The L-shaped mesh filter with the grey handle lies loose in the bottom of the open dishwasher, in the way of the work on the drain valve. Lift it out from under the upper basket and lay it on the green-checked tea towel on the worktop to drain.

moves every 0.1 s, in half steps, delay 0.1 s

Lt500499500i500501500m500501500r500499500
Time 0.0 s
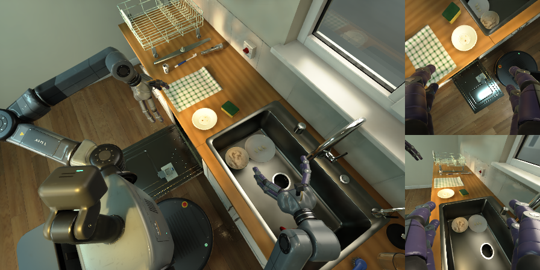C563 R560684307489541591597486519151t522413676i522587676m478587676r478413676e521729180 L437693392532595506491510401151t522588676i522412676m478412676r478588676e326642333

R499496497500498500500 L506490507503498503500t500497501i500505502m500505502r500495502
R500488496499496502500 L515474517507494509500t500493502i500510503m500510503r500490503
R501482492498494504500 L523460527513488516500t500498501i500503501m500503501r500497501
R503478488498492506500 L530452537517484522500t500491502i500514503m500514503r500486503
R498472484498490506500 L538452544520484524500t500500499i500499498m500499498r500501498
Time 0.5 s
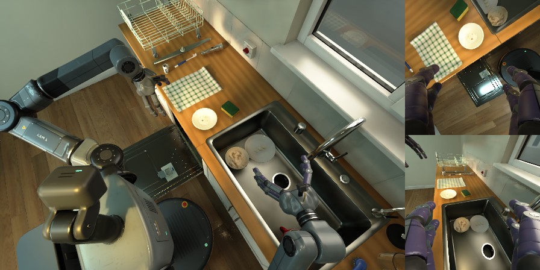C563 R560681306486541590597487521151t522413676i522587676m478587676r478413676e523727181 L440688395525596513495514401144t522583677i522419678m478419678r478581678e329638340

R492468482498490506500 L543462548520484524500t500499499i500499498m500499498r500501498
R491468481498492504500 L545474549519486521500t500500498i500496497m500496497r500503497e569494594
R489474485499494502500 L543488548517488516500t500497499i500501499m500501499r500499499e564512585
R488476486499494502500 L539496547516490513500t500497500i500504501m500504501r500497501e563526578
R488478486499494502500 L537498541514492512500t500490502i500516503m500516503r500485503e562536574
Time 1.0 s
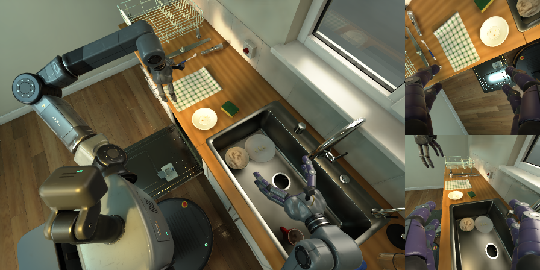C563 R558674301478542588595491528151t522413676i522587676m478587676r478413676e527724182 L450679409502595531504531405139t522579676i522421676m478421676r478578676e347633364

R492482488499496502500 L533502531512494507500t500496499i500503499m500503499r500497499
R493486491499496502500 L527508522507496503500t500498499i500501498m500501498
R493488491 L524508516506498502500t500499500i500501500m500501500r500499500
R493488491 L522508516t500487502i500519502m500519502r500481502
R494490493499498502500 L523510518504500502500t500501500i500498500m500498500r500501500e527538529
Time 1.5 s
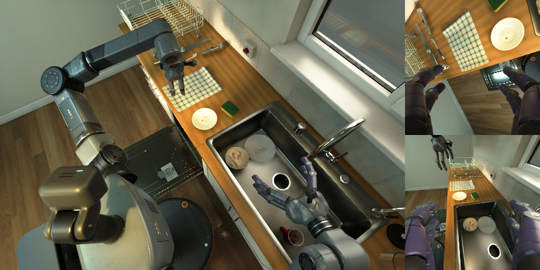C563 R555669298474542587594493532151t522413676i522587676m478587676r478413676e529722182 L459681418494592539507539408124t522573677i522429677m478429677r478572677e360641378

R494490493 L520510519504498500500
R494490493500496500500 L523512518504498500500t500506499i500490498m500490498r500510498e521498511
R491484490500496500500 L535516521503498499500t500501499e522456500
R489478485499496502500 L549522523500500494500i500500499m500500499r500500499e526432494
R488476482497496501500 L556524526499500491500t500497499e530430491
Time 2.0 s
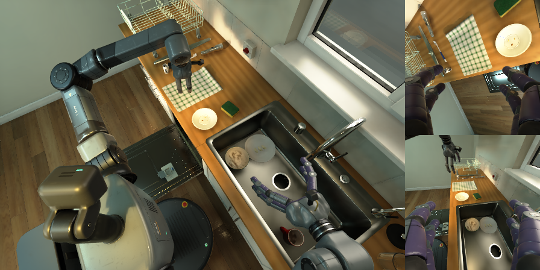C563 R553665295471543586594494535151t522413676i522587676m478587676r478413676e530720183 L467685424493591540509541409125t522572676i522428676m478428676r478572676e367641382

R484474480497494501500 L567526530495500485500t500495500i500502500m500502500r500498500e541430491
R479468478498492504500 L582528537491502479500t500499500i500501500m500501500r500499500e550450499
R478464475498494504500 L589524542487502473500t500499501i500504501m500504501r500496501
R478464475499494502500 L588520539483504469500t500491501i500516501m500516501r500484501
R476464475499492502500 L574514535482506466500t500497500i500504500m500504500r500496500
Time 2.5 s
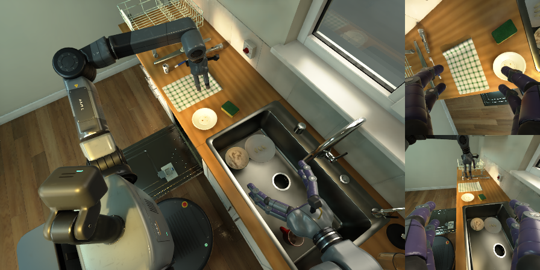C563 R548656289466543584592496539151t522413676i522587676m478587676r478413676e533717182 L489692433508594533514531406119t522569676i522431676m478431676r478569676e380625382

R476464475497492501500 L559510531482506466500t500498499i500503499m500503499r500497499
R476464475497494501500 L541506526482506464500t500501499i500498499m500498499
R474466474498494504500 L528504521483506463500i500501499m500501499r500499499
R471466475499494502500 L515502517485506463500t500497500i500502500m500502500
R473466476499494502500 L503500514488506462500t500494500i500510500m500510500r500490500
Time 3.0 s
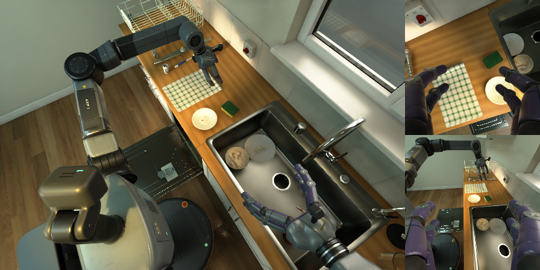C563 R541647282461544581590499545151t522413676i522587676m478587676r478413676e537712182 L503695439538591515516510402108t522564676i522437676m478437676r478563676e382635387

R475470477499494502500e512486507 L488502512491504466500t500499500i500501500m500501500r500499500
R480474481e510488506 L476504510493500471500t500496500i500506500m500506500r500493500
R484476482499496502500e509486504 L475504507496498474500t500501500i500501500m500501500r500499500
R484480482497496501500 L469510511497496477500t500496500e466628483
R483480484 L459518520498492480500t500499500i500502500m500502500r500498500e470620474
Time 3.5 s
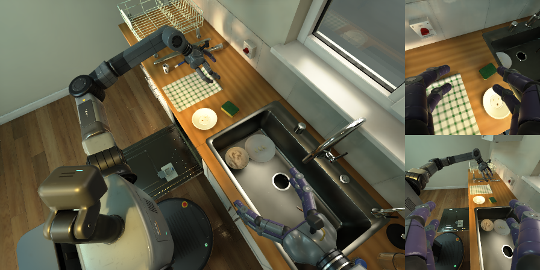C563 R535639276457545579588500548151t522413676i522587676m478587676r478413676e540708183 L499695442562578509516498401098t522560676i522443676m478443676r478556676e368663386

R483480484499496502500 L453524524499490482500t500494500i500509500m500509500r500492500e470596468
R479478483 L443524526499488482500t500495500i500503500m500503500r500497500e463580459
R476474479500496500500 L425526529501482481500t500499500r500498500e459588444
R473472476500496500500 L407528530501478481500t500493500i500510500m500510500r500490500e460596431
R470470474499496502500 L399526525502478484500t500496500i500502500m500502500r500498500
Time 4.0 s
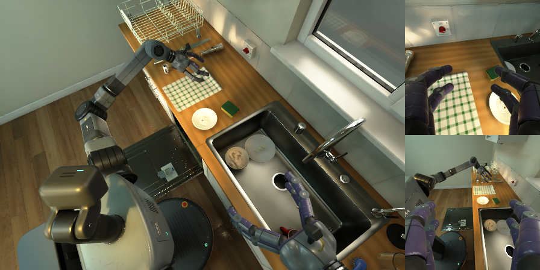C563 R530634272455545577587501550151t522413676i522587676m478587676r478413676e542704182 L485700449573566516526495404088t522555676i522448676m478448676r478552676e359691375

R470470474499496502500 L399522518504478486500t500495500i500504500m500504500r500497500
R470470474499496502500 L399516514505476489500t500498500i500503500m500503500r500497500
R470472474499496502500 L398512511506476492500t500492500i500512499m500512499r500487499
R470470474 L397508507505476493500t500495500i500502500m500502500r500498500
R470472474500496500500 L396504504504476495500t500493499i500508499m500508499r500492499
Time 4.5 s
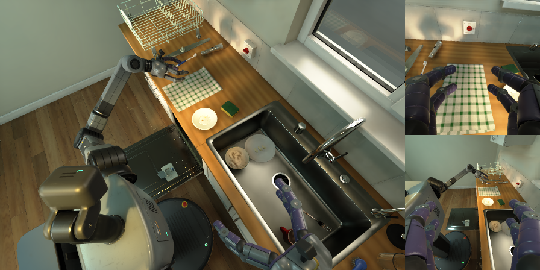C563 R520625264452545575585502553151t522413676i522587676m478587676r478413676e544698181 L453706455575554538548494413069t522546676i522458676m478458676r478541675e350713353

R468472473 L397502502506478496500t500498500i500498500m500498500r500503500
R468474473499498502500e507480503 L397500502506478496500t500500501i500501500m500501500r500500501
R466476473497498501500 L397498498505476498500t500496500i500506500m500506500r500494500
R466478473498496499500 L398498496504476500500t500498500i500501500m500501500r500499500
R469480472 L398494496504478500500t500495500i500502500m500502500r500497500
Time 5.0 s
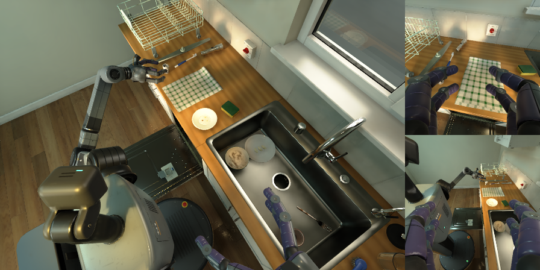C563 R511618257450546574584503555151t522413676i522587676m478587676r478413676e547692180 L423706456566549557567496425060t522542676i522462676m478462676r478538676e345721332

R473482476500498500500 L398492496504478500500t500493499i500509499m500509499r500491499
R477486482 L398492494504476500500t500499500i500501500m500501500r500499500
R481490483500498500500 L410492493504480502500t500498500i500502500m500502500r500498500
R486492488 L432492496504484502500t500492499i500509498m500509498r500491498
R490496492 L456496497502490501500t500499500i500501500m500501500r500499500
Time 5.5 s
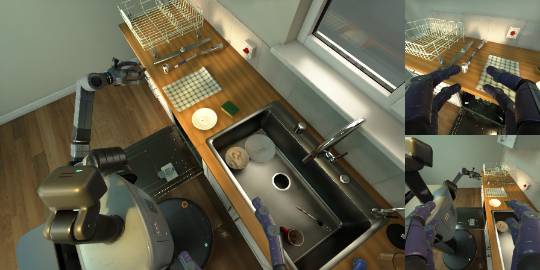C563 R504614251450547573583502556151t522413676i522587676m478587676r478413676e547688178 L396704455553546571580499440052t522537676i522465675m478465675r478535675e343723317

R497498497 L481498499t500494499i500509499m500509499r500491499
L496500500500498500500t500502501i500495502m500495502r500505502
hold
R500500500 Li500494501m500494501r500506501
L500500500
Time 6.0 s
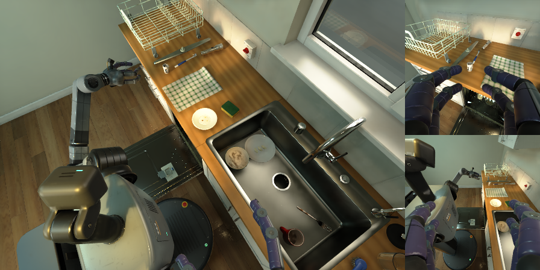C563 R503613250450547573583503556151t522413676i522587676m478587676r478413676e547687178 L392703455551546573582500443047t522534676i522467676m478467676r478533676e343723314

R498506499e503504503 L500506500t500501500e502508501
R500514500e503512503 L502512501e502516501
R501520503e502518501 L502520501e500522500
R502526501e500524500 L500526500e500528500
R500534500e500532500 L498534499e500536500
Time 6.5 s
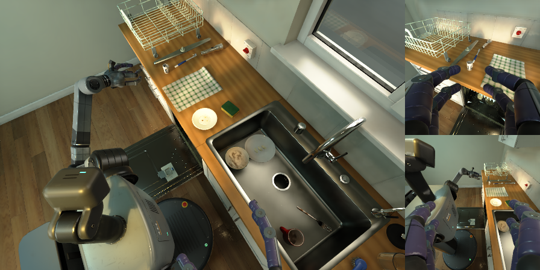C563 R503617250450547573583503556151t522413676i522587676m478587676r478413676e547690178 L392707455551545573582500443050t522535676i522466676m478466676r478534676e343726315

R498540499e500540500 L500540500e500540500
R500546500e500546500 L500546500e502542496
R500550500e497548501 L500550500e502542494
R500548500e498546499 L500548500e502542496
R501540498e500538500 L500540500e500542500
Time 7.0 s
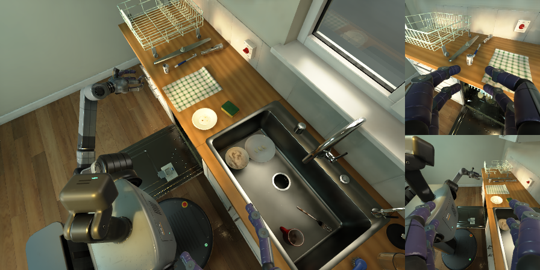C563 R503629250449547573583503556151t522413676i522587676m478587676r478413676e547702179 L392719455551546573582500443050t522535676i522466676m478466676r478534676e343737314

R501540498e500538500 L500540500e500542500
R500542500e500540500 L500542500e500540500
R500540500e502536501 L500538500e500540500
R500538500e502536501 L500538500e500540500
R500538500e502536501 L500538500e500540500
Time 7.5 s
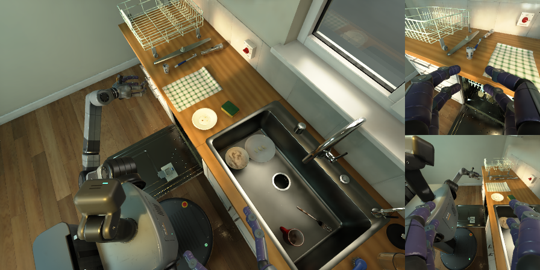C563 R503641250450547573583503556151t522413676i522587676m478587676r478413676e547714178 L392731455551545573582500443050t522535676i522466676m478466676r478534676e343749314

R500540500e500538500 L500540500e500540500
R500540500e500538500 L500540500e500540500
R500542500e500540500 L500542500e501540498
R500540500e500538500 L500540500e501540498
R500538500e500536500 L500538500e500538500
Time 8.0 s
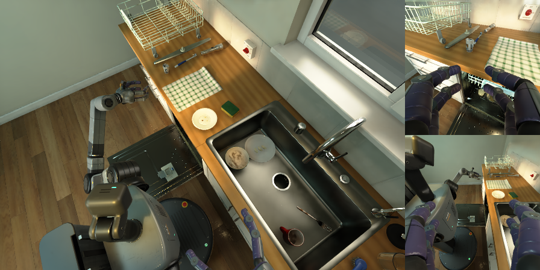C563 R503652250450547573583503556151t522413676i522587676m478587676r478413676e547725179 L392742455551545573582500443050t522535676i522466676m478466676r478534676e343760314

R500538500e500536500 L500538500e500538500
R500538500e500536500 L500538500e500538500
R501538498e500536500 L500538500e500538500
R501538498e500536500 L500536500e498538499
R500538500e502534501 L500536500e497538501
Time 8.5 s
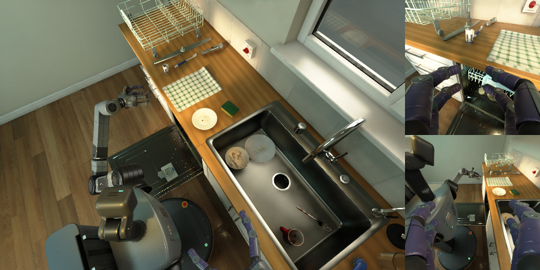C563 R503662250450547573583503556151t522413676i522587676m478587676r478413676e547736178 L392752455551545573582500443050t522535676i522466676m478466676r478534676e343771314

R500540500e502536501 L500538500e500540500
R500538500e500536500 L500538500e500540500
R498538499e500536500 L500540500e500540500
R498540499e500538500 L500540500e500540500
R500540500e500538500 L500540500e501540498
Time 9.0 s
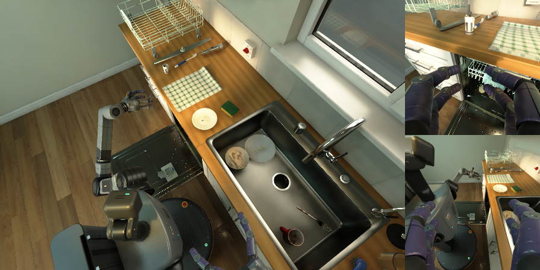C563 R503674250450547573583503556151t522413676i522587676m478587676r478413676e547747178 L392764455551545573582500443050t522535676i522466676m478466676r478534676e343782314

R502538501e500536500 L500538500e500538500
R500538500e502536501 L500536500e500538500
R500538500e502536501 L500538500e500538500
R500538500e502536501 L500538500e500538500
R500538500e500536500 L500538500e500538500
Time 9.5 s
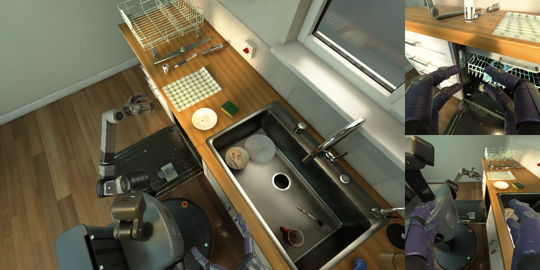C563 R503684250450547573583503556151t522413676i522587676m478587676r478413676e547757179 L392775455551545573582500443050t522535676i522466676m478466676r478534676e343793314

R500538500e500536500 L500538500e500538500
R500538500e500536500 L501538498e500538500
R500534500e503532499 L500534500e497538501
R501528498e504526500 L500528500e496536505
R501520498e504518502 L500520500e498526504
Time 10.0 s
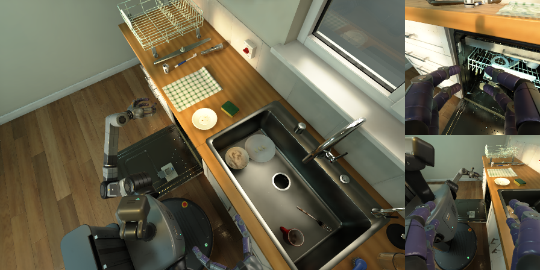C563 R503694250449547573583503556151t522413676i522587676m478587676r478413676e547768178 L392784455551545573582500443050t522535676i522466676m478466676r478534676e343803314

R500512500e502510501 L500512500e500514500
hold
R498504499
hold
R500502500
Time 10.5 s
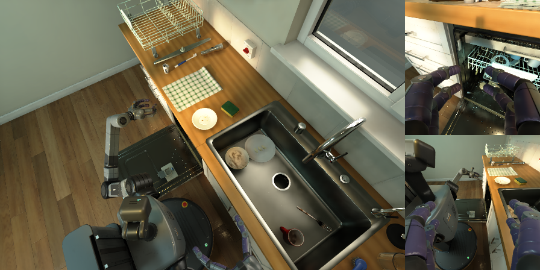C563 R503697250450547573583503556151t522413676i522587676m478587676r478413676e548771178 L392787455551545573582500443050t522535676i522466676m478466676r478534676e343807315

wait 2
R500504500 L500504500
R500510500e500508500 L500510500e501512498
R500518500e502516501 L500518500e500522500
R500526500e502524501 L500526500e500528500
R500532500e500530500 L500532500e500534500
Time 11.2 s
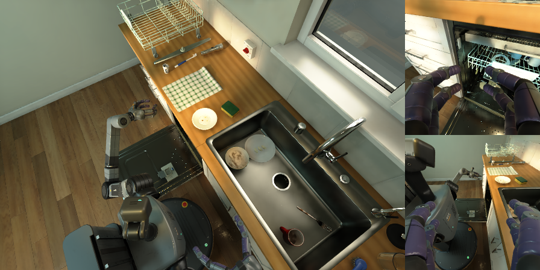C563 R503699250450547573583503556151t522413676i522587676m478587676r478413676e548773179 L392789455551545573582500443050t522535676i522466676m478466676r478534676e343809315

R500540500e500538500 L500538500e501540498
R500546500e498544499 L500544500e502542496
R500552500e496550500 L500552500e502542494
R500546500e498544499 L500546500e502542496
R500540500e500538500 L500540500e501540498
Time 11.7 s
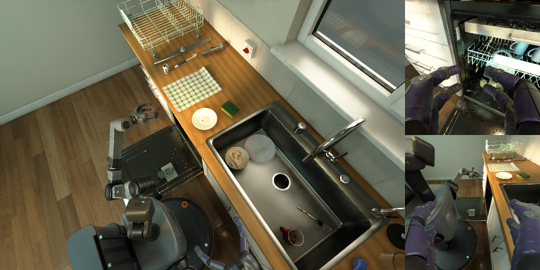C563 R503709250450547573583503556151t522413676i522587676m478587676r478413676e547785178 L392799455551546573582500443050t522535676i522466676m478466676r478534676e343820314

R500536500e502534501 L500536500e500538500
R501536498e502534501 L500538500e500538500
R501540498e500536500 L500538500e500540500
R500542500e500540500 L500540500e501540498
R500540500e500538500 L500540500e499538497
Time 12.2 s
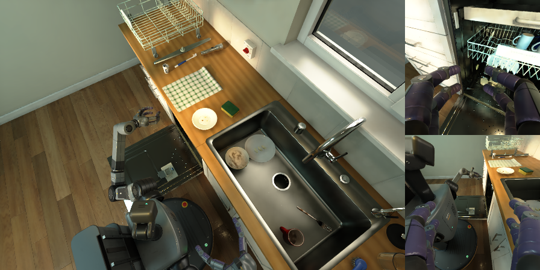C563 R503720250450547573583503556151t522413676i522587676m478587676r478413676e547796178 L392811455551545573582500443050t522535676i522466676m478466676r478534676e343831314

R500536500e502534501 L500538500e498538499
R500540500e500538500 L500540500e500540500
R500540500e500538500 L500540500e500540500
R500538500e502536501 L500538500e500540500
R500538500e502536501 L500536500e500540500
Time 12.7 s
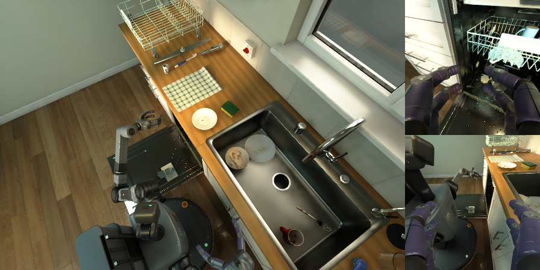C563 R503733250450547573583503556151t522413676i522587676m478587676r478413676e547807178 L392823455551545573582500443050t522535676i522466676m478466676r478534676e343842314

R500538500e501536498 L500536500e500540500
R500542500e500538500 L500540500e501540498
R500540500e500540500 L500542500e501540498
R500538500e502536501 L500540500e500540500
R500540500e500538500 L500540500e500540500
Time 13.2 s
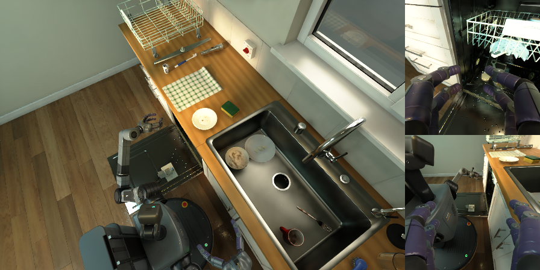C563 R503744250449547573583503556151t522413676i522587676m478587676r478413676e547818178 L392834455551545573582500443050t522535676i522466676m478466676r478534676e343853314

R500540500e500538500 L500538500e498538499
R500538500e502536501 L500538500e498538499
R500540500e502536501 L500538500e500540500
R500540500e500538500 L500540500e500542500
R501540498e500538500 L500540500e500542500
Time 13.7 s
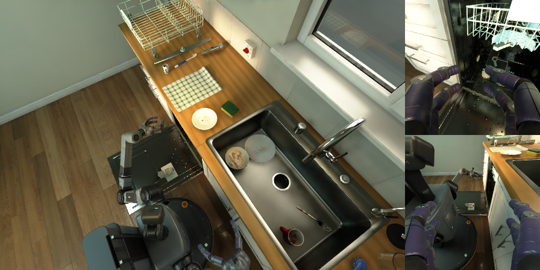C563 R503755250450547573583503556151t522413676i522587676m478587676r478413676e547829179 L392845455551545573582500443050t522535676i522466676m478466676r478534676e343864314

R501542498e500540500 L500542500e501542498
R500540500e500538500 L500540500e500540500
R500540500e500538500 L500540500e500540500
R500542500e500540500 L500540500e501540498
R500540500e500536500 L500538500e500540500
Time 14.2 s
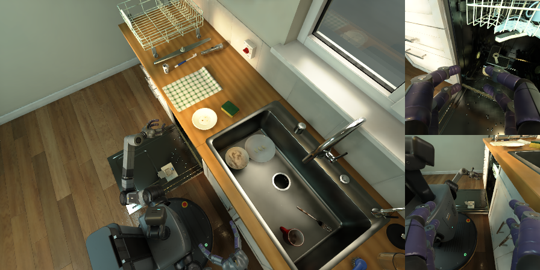C563 R503766250450547573583503556151t522413676i522587676m478587676r478413676e547840178 L392856455551545573582500443050t522535676i522466676m478466676r478534676e343875314

R500540500e502538501 L500540500e500540500
R500540500e502538501 L500540500e498540499
R500536500e502532501 L500536500e497540501
R500528500e504524500 L500528500e498538504
R500520500e504518500 L500520500e498526504
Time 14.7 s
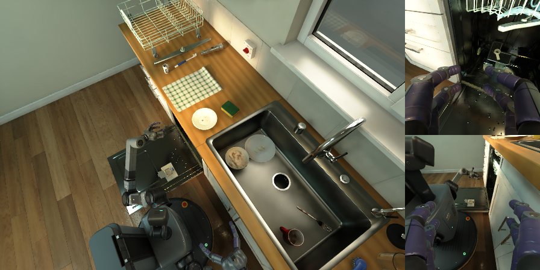C563 R503777250450547573583503556151t522413676i522587676m478587676r478413676e547851178 L392867455551545573582500443050t522535676i522466676m478466676r478534676e343887314

R500514500 L500512500e500514500
Le501506498
hold
hold
hold
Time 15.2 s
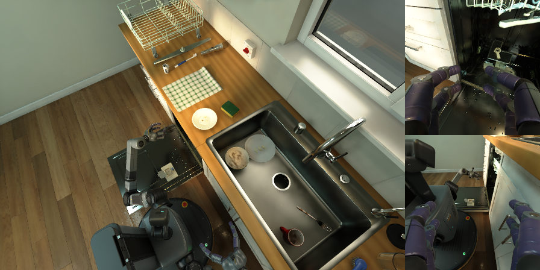C563 R503780250449547573583503556151t522413676i522587676m478587676r478413676e548854178 L392870455551545573582500443050t522535676i522466676m478466676r478534676e343891315

L520512504499500497500
L541526511497498497500
L562536517496496494500
L578542522495496491500
L586546523495496491500
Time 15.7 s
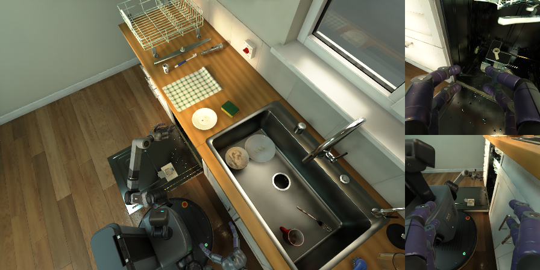C563 R503780250450547573583503556151t522413676i522587676m478587676r478413676e548854178 L403876458551545573583495445050t522535676i522466676m478466676r478534676e344892317

L587548521496496490500
L586548523496496490500
L586548523495496491500e533520531
L586548523495496491500
L586548523496496490500
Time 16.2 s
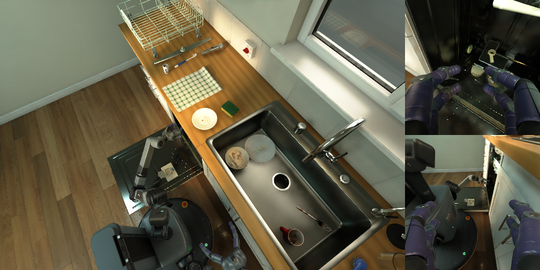C563 R503780250450547573583503556151t522413676i522587676m478587676r478413676e547854178 L427889464553544573584485448050t522535676i522466676m478466676r478534676e351896324

L586548523494496489500
L588548524493496491500
L587548526495496491500e550522536
L586546527495496491500e557524535
L586544532495498491500e557516539
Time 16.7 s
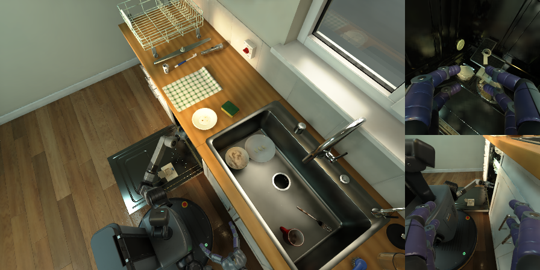C563 R503780250450547573583502556151t522413676i522587676m478587676r478413676e547854178 L449901471554543572584475452050t522535676i522466676m478466676r478534676e362901334

L584540537496498494500e557510545
L581538545495500496500e559504551
L581534551495502496500e563498557
L577526560494504498500e562486565
L570522566496506500500e562476569
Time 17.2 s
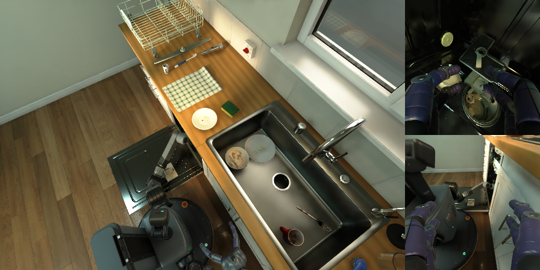C563 R503780250450547573583503556151t522413676i522587676m478587676r478413676e548854178 L472912482556544570583468454050t522535676i522466676m478466676r478534676e379903348

L564516570497506501500e564470570
L558512570497506501500e565466566
L546508556497506503500e558470553
L531506539499504502500
L515504521
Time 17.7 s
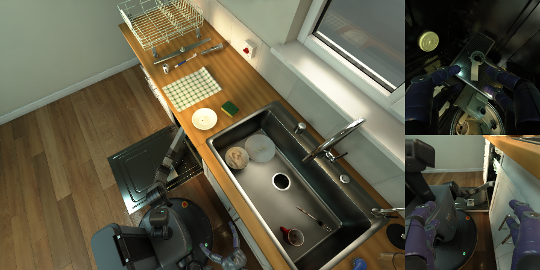C563 R503780250450547573583503556151t522413676i522587676m478587676r478413676e548854178 L490917501560547565580467450050t522535676i522466676m478466676r478534676e396895366

hold
L500498500500500500500
hold
L501502503t500499500i500501500m500501500r500499500
L512508512495502507500t500496499i500506499m500506499r500494499
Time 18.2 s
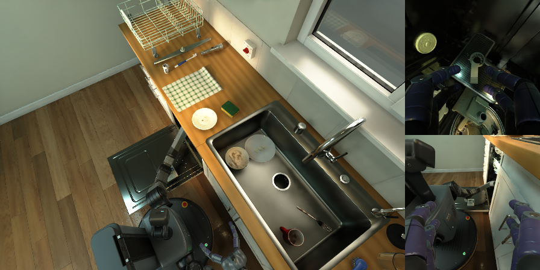C563 R503780250449547573583503556151t522413676i522587676m478587676r478413676e548854178 L491918502560547565580468449050t522535676i522466676m478466676r478534676e399894368

L526514520489504511500t500497500i500503500m500503500r500496500
L533514525488506514500t500495499i500507499m500507499r500493499
L534518527486506518500t500489497i500516496m500516496r500484496
L532516527487504516500t500498500i500503500m500503500r500497500
L527518522490504513500t500493498i500510497m500510497r500490497
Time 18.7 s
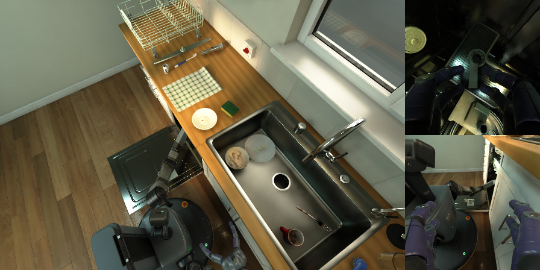C563 R503780250450547573583503556151t522413676i522587676m478587676r478413676e548854178 L498922508557559557581472449035t522528675i522474675m478474675r478526675e409885377

L521520517494502508500t500505502i500492502m500492502r500508502
L515520511
L512518507t500505502
L509516504r500504501
L506508502500500500500
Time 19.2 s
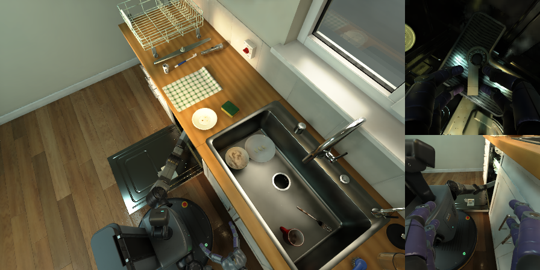C563 R503780250450547573583503556151t522413676i522587676m478587676r478413676e548854178 L504928512554565553582474449038t522529676i522472675m478472675r478528675e420875382

L502504501
hold
Lt500496500i500503500m500503500r500497500
Lt500495500i500504500m500504500r500496500
Lt500495500
Lt500495500i500504500m500504500r500496500
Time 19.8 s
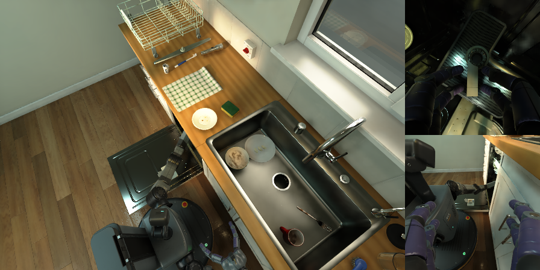C563 R503780250450547573583503556151t522413676i522587676m478587676r478413676e548854178 L504929512554565553582474449034t522526676i522473675m478473675r478527676e422874382

Lt500495500i500504500m500504500r500496500
Lt500495500r500496501
L500500500t500495500i500504501m500504501r500496501
Lt500495500i500504500m500504500r500496500
Lt500495500i500504500m500504500r500495500
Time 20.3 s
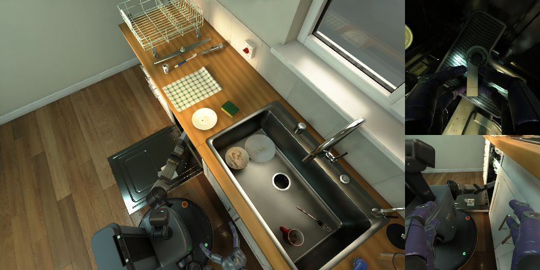C563 R503780250449547573583503556151t522413676i522587676m478587676r478413676e548854178 L504929512554565553582474449021t522519676i522478676m478478676r478522676e422874382

Lt500495500i500505500m500501500r500499500
Lt500495500i500505500
Lt500495500
Lt500494500i500505500
Lt500494499i500505500
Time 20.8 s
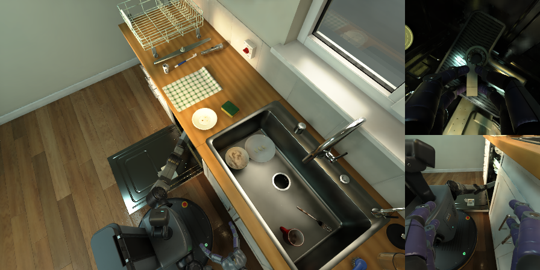C563 R503780250449547573583503556151t522413676i522587676m478587676r478413676e548854178 L504928512554565553582474449009t522512676i522484676m478479676r478521676e422874382

Lt500498499i500501499m500503499r500497499
Lt500491495i500513494m500515494r500484494
Lt500483491i500525487m500528488r500472488
Lt500477487i500534481m500535482r500465482
Lm500534483r500467483
hold
Lm500533484r500468484
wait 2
L498482499502500494500
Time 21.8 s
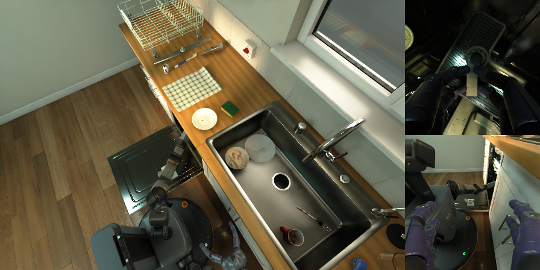C563 R503780250449547573583503556151t522413676i522587676m478587676r478413676e548854178 L504928512554565554582474449005t522510676i522486676m478481676r478518675e421875382

L495458496506500485500
L493438497510500480500t500482491i500527487m500526489r500475489e472538479
L491436496511500479500t500483492i500525488m500524490r500477490
L478444486510500480500t500481490i500528486m500527488r500474488
L460452472510498482500t500479489i500531483m500530486r500471486
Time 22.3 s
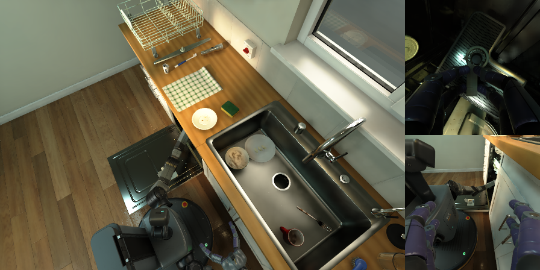C563 R503780250449547573583503556151t522413676i522587676m478587676r478413676e547854178 L504919511560556557579468447005t522510676i522486676m478481676r478518675e415882378

L438468457t500477487i500534481m500533484r500468484e433558452
L423486446502496496500e425556445
L416494441501496498500e417546444
L415494438501496498500e418536442
L415492438500496500500e423530440
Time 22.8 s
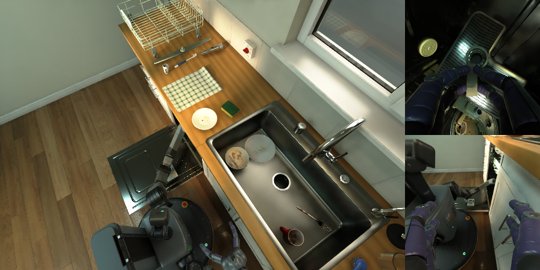C563 R503780250449547573583503556151t522413676i522587676m478587676r478413676e548854178 L486910499563547562577464448005t522510676i522486676m478481675r478518675e395896365

L415494438500496500500e429526436
L413494440500496500500e435522434
L413496440498496499500e439518429
L414494440498494499500e444514427
L413494440500494500500e449512425
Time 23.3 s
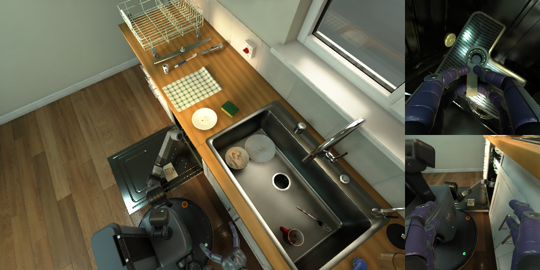C563 R503780250449547573583503556151t522413676i522587676m478587676r478413676e548854178 L462908482560546565580464452005t522510676i522486676m478481675r478518675e376903347

L412492441500494500500e454510422
L411492443500492500500
L411492443500490500500
L411490443498488499500
L410488445498486499500e478500419
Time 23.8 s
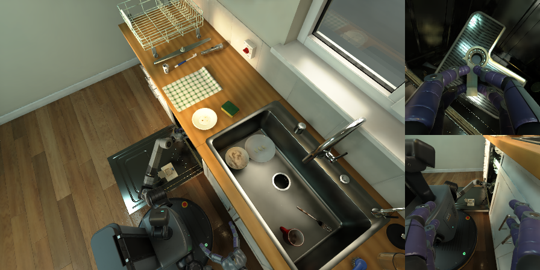C563 R503780250449547573583503556151t522413676i522587676m478587676r478413676e548854178 L437906465555546569583464458005t522510676i522486676m478481675r478518675e363905325

L409488447500486500500e485500418
L409488449500484500500e486494418
L409486449498484499500e488490421
L409484449498484499500e491488423
L409484449500482500500e495488424
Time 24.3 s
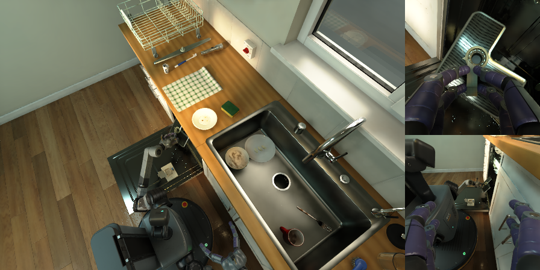C563 R503780250449547573583503556151t522413676i522587676m478587676r478413676e547854178 L412902450545547576588464470005t522510676i522486676m478481675r478518675e358903302

L411476450500482500500e497484429
L412468452500484500500e498482436
L419454455500484500500e499482452
L427440461500486500500e504492469
L445420471500490500500e493492495
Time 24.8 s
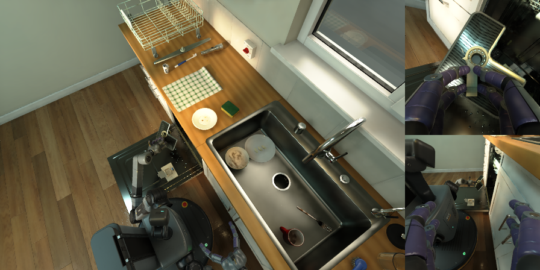C563 R503780250449547573583503556151t522413676i522587676m478587676r478413676e548854178 L388893437532547582592464485005t522510676i522486676m478481675r478518675e356899284

L463408480498494499500e474484515
L480400490e460478533
L489402495e458476543
L494420500
L496442500
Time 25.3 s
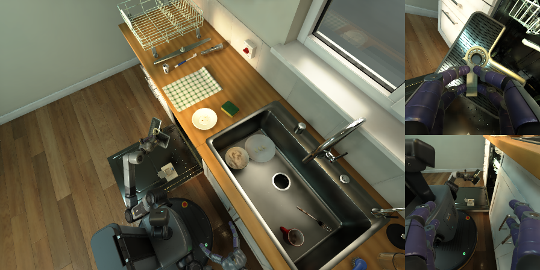C563 R503780250449547573583503556151t522413676i522587676m478587676r478413676e547854178 L378868431528548583593464490005t522510676i522486676m478481675r478518675e349894288

L497468501
L500488500
hold
hold
R500498500 L500498500
R500494500 L500494500
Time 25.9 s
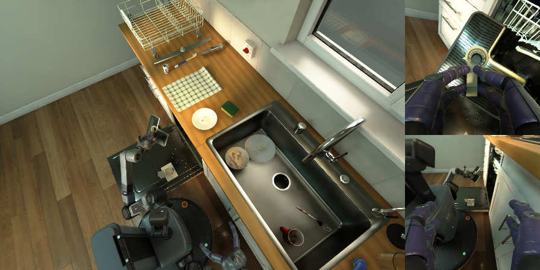C563 R503780250449547573583503556151t522413676i522587676m478587676r478413676e547854178 L378860431528548583593464490005t522510676i522486676m478481675r478518675e345891293

R500486500e502484501 L500486500e503490499
R500480500e500478500 L500478500e503480497
R499474497e500472500 L500472500e503472497
R501468498e500466500 L500466500e502468496
R500460500e502458501 L498458499e501462498
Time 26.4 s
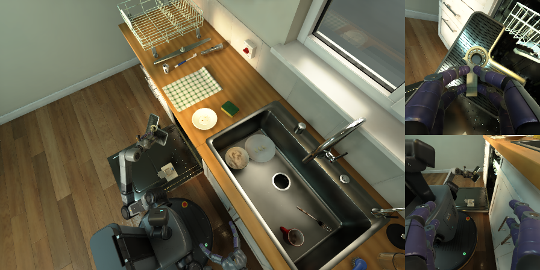C563 R503776250449547573583503556151t522413676i522587676m478587676r478413676e548850178 L378856432528548583593464490005t522510676i522486676m478481675r478518675e345887293

R500454500e503452499 L500454500e499458502
R500448500e503446499 L500448500i500535480r500469485e496456505
R500452500e503450499 L500450500e497458503
R500460500500500500500e500458500 L500458500e501462498
R500462500e500460500 L500460500e503462497
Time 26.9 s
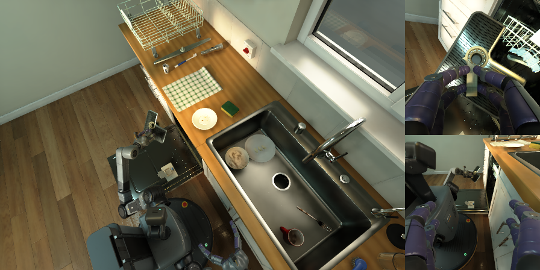C563 R503763250449547573583503556151t522413676i522587676m478587676r478413676e548837178 L378843432528548583593464490005t522510676i522486676m478481675r478518675e344875294

R500458500e500458500 L500456500e501460498
R501456498e500456500 L501456498e501460498
R501460498e500460500 L501460498e502462496
R500460500e500460500 L500460500e501462498
R500462500e500460500 L500460500e501462498
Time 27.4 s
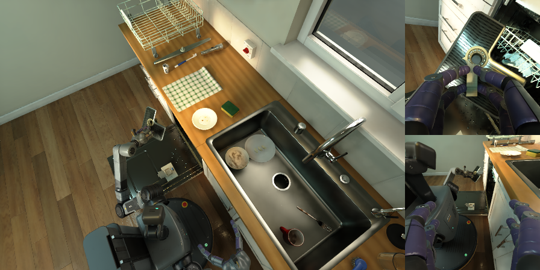C563 R503751250449547572583503556151t522413676i522587676m478587676r478413676e548825178 L378832431528548583593464490005t522510676i522486676m478481675r478518675e344864294

R500462500e500462500 L498460499e503462497
R500460500e500460500 L500458500e503460499
R500456500e502456501 L500456500e500458500
R500458500e502458501 L500458500e501460498
R501460498e500460500 L500460500e503462497
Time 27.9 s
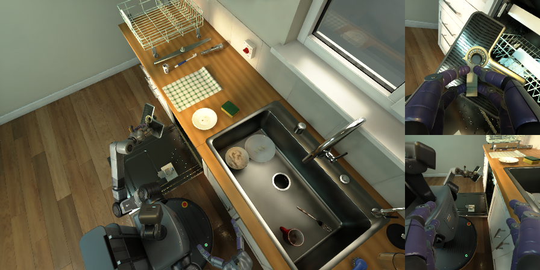C563 R503741250449547572583503556151t522413676i522587676m478587676r478413676e548814178 L378821432528548583593464490005t522510676i522486676m478481675r478518675e344853294

R501458498e500458500 L500456500e503460499
R498456499e500456500 L500454500e500458500
R498458499e500458500 L500456500e501458498
R500460500e500458500 L500458500e502460496
R500458500e500456500 L501456498e501460498
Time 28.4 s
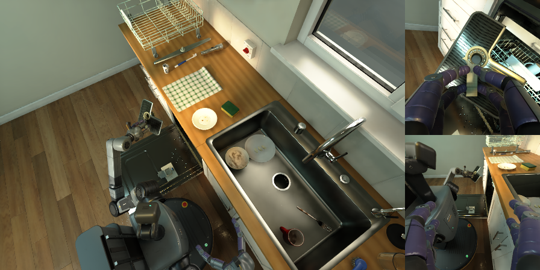C563 R503728250450547572583503556151t522413676i522587676m478587676r478413676e548802178 L378809432528548583593464490005t522510676i522486676m478481675r478518675e344841294

R500460500e500458500 L501458498e501460498
R500460500e500460500 L500458500e501460498
R500458500e500458500 L500458500e503460499
R501456498e500456500 L500456500e501460498
R501458498e500458500 L498458499e501460498
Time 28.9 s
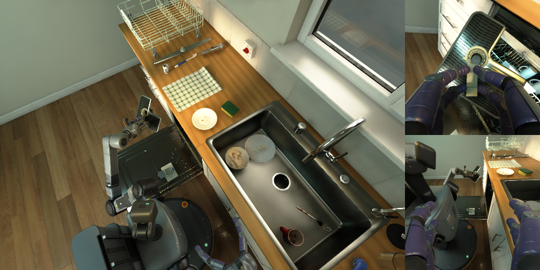C563 R503718250449547572583503556151t522413676i522587676m478587676r478413676e548791178 L378798432528548583593464490005t522510676i522486676m478481675r478518675e344829294

R500462500e500460500 L500460500e502462496
R500462500e500460500 L500460500e503462497
R500458500e500458500 L500456500e503460499
R500456500e502454501 L501454498e501458498
R500456500e502456501 L501456498e501458498
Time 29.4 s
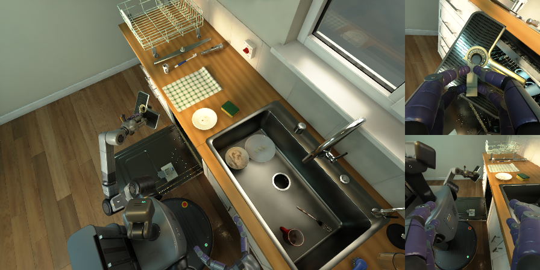C563 R503707250450547572583503556151t522413676i522587676m478587676r478413676e548779178 L378787432528548583593464490005t522510676i522486676m478481675r478518675e345818294

R501460498e500460500 L500458500e501460498
R501464498e500464500 L500462500e503462497
R500470500e497470501 L500470500e508466492
R500478500e497476501 L500476500e508472492
R500484500 L500482500e504484495
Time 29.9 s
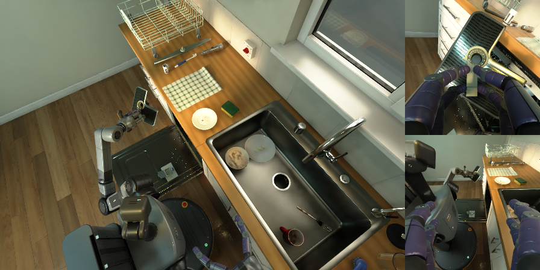C563 R503695250450547573583503556151t522413676i522587676m478587676r478413676e548769178 L378775432528548583593464490005t522510676i522486676m478481675r478518675e345807293

Le501494498
R500496500
hold
hold
hold
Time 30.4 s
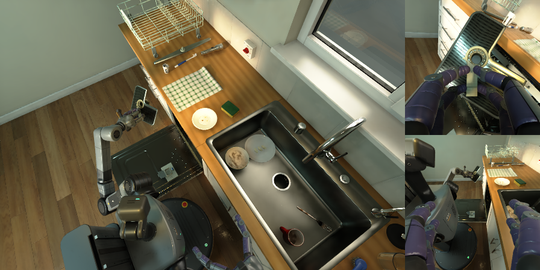C563 R503693250449547573583503556151t522413676i522587676m478587676r478413676e547767178 L378773432528548583593464490005t522510676i522486676m478481675r478518675e345804293

L500472500502502501500
L502444501501504503500
L504420502499506502500t500476486i499535479m499532485r499469486
L504404502499506502500
L505396504498508504500e457450582
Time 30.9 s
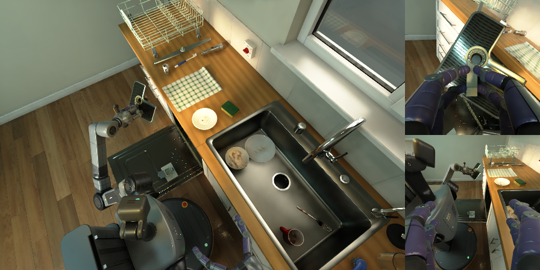C563 R503693250449547573583503556151t522413676i522587676m478587676r478413676e547767178 L378760432530549582593465487005t522510676i522486676m478481675r478518675e340800299

L507392505498508504500e476462605
L514394508498510504500e485456609
L525400513498512504500e485442602
L547416522498512504500e502450609
L570436529499514502500e514456606
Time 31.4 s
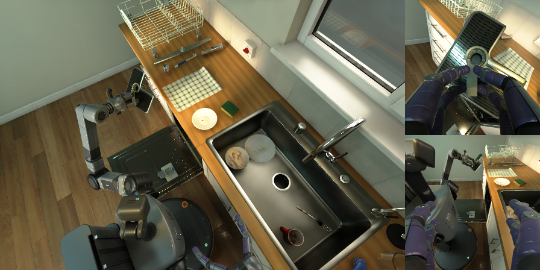C563 R503693250450547573583503556151t522413676i522587676m478587676r478413676e548767178 L382734434536552578592468479005t522509676i522486676m478481675r478518676e332786326

L586464538499516502500
L593488541499516502500
L596500540499514502500e527482565
L596504540499514502500e532486563
L598504541500514500500
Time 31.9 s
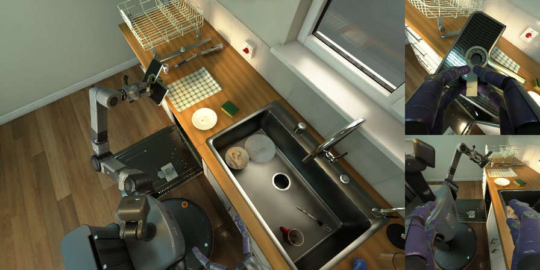C563 R503693250450547573583502556151t522413676i522587676m478587676r478413676e548767178 L408726444546556569589469466005t522509676i522486676m478481675r478518676e337776349

L596506540500516500500
L594506539500516500500
L596506540500514500500
L596506540500514500500
L590510538500514500500
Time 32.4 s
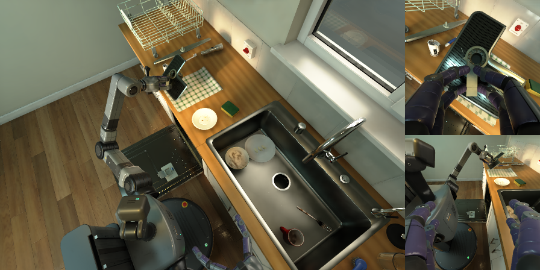C563 R503693250450547573583503556151t522413676i522587676m478587676r478413676e547767178 L435728456554558561584470454005t522509676i522486676m478481675r478518676e344766364

L574522531500512500500e517468527
L555536523501510498500e512490514
L528546512e506516500
L507548503e496526488
L498540499e492524484
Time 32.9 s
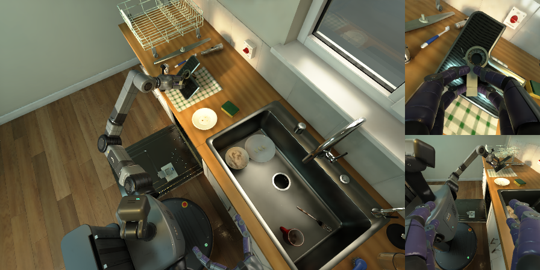C563 R503693250449547573583503556151t522413676i522587676m478587676r478413676e548767178 L451737462559559555580470447005t522509676i522486676m478481675r478518676e349761371

L498528499
L498524499
L498520499
L498512499500500500500
hold
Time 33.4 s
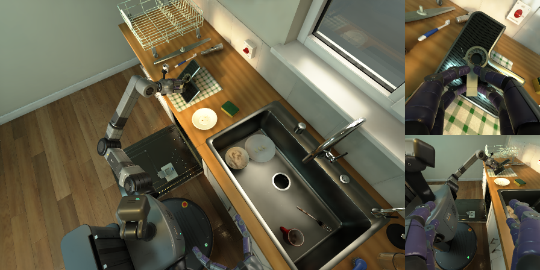C563 R503693250449547573583503556151t522413676i522587676m478587676r478413676e548767178 L451744462559558556579470447005t522510676i522486676m478481675r478518676e347766367

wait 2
L500500500500500500500t500487494i500519491m500517494r500484494
L501498498t499500500i500501500m500501500r500499500
Lt500502500i500498500m500499500r500501500
L500498500t500503500i500497500m500497500r500502500
Lt500505500i500495500m500497500r500503500
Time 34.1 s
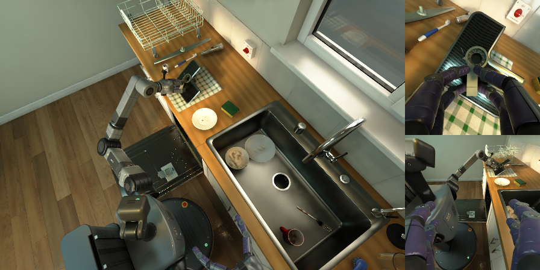C563 R503693250449547573583503556151t522413676i522587676m478587676r478413676e548767178 L451744462559558556579471447005t522510676i522486676m478479676r478520676e347766367

Lt500512500i500492500m500492499r500507499
Lt500518500i500485500m500485500r500515499
Lm500489500r500511500
Lt500509500m500495500r500505500
Lm500502500
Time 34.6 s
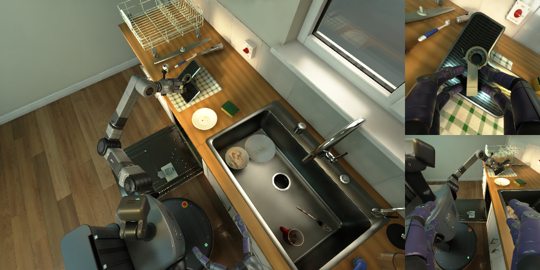C563 R503693250449547573583503556151t522413676i522587676m478587676r478413676e548767178 L451744462559558556579470447037t522528676i522472676m478467676r478532676e347766367

hold
L498498499t500503500i500497500m500500501r500501500
L490484494m500498500r500502500
L478468486t500504500i500496500m500496500r500504500
L468454478503500499500t500503500i500497500
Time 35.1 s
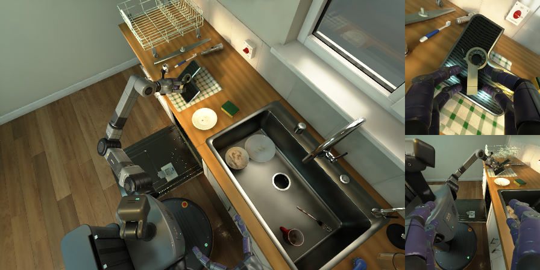C563 R503693250449547573583503556151t522413676i522587676m478587676r478413676e548767178 L449742461559558556579470447048t522533676i522466676m478467676r478533676e347766367

L460446470t500504500i500496500m500496500r500504500
L452444460503500497500
L444442453503500497500t500503500i500497500m500497500r500503500
L440440451503500497500e489510485
L440440451502500494500t500502500i500497500m500497500r500503500
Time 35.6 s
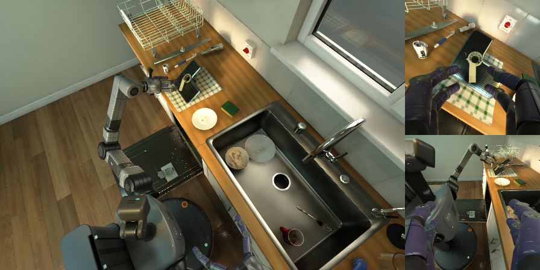C563 R503693250449547572583503556151t522413676i522587676m478587676r478413676e548767178 L436726451561554558579470446057t522538676i522462676m478462676r478538676e346770364

L442444452502500496500i500498500
L448446454503500497500t500502500i500498500
L458458465
L471472475501500498500
L486484488
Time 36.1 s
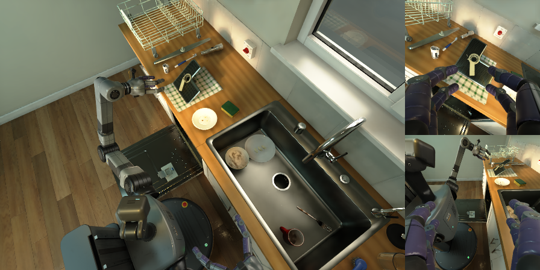C563 R503693250449547573583503556151t522413676i522587676m478587676r478413676e548767178 L422713439562550560578469445061t522540676i522460676m478460676r478540676e345772362

hold
hold
hold
hold
hold
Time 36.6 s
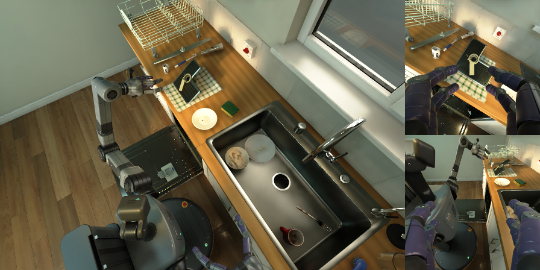C563 R503693250449547573583503556151t522413676i522587676m478587676r478413676e548767178 L421711438563550560577469445062t522541676i522460676m478460676r478540676e345771363

hold
hold
hold
hold
hold
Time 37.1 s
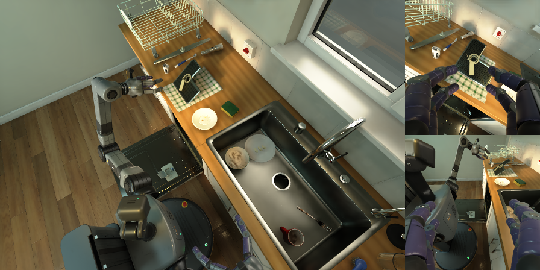C563 R503693250449547573583503556151t522413676i522587676m478587676r478413676e548767178 L421711438563550560577469445062t522541676i522460676m478460676r478540676e345771363

done
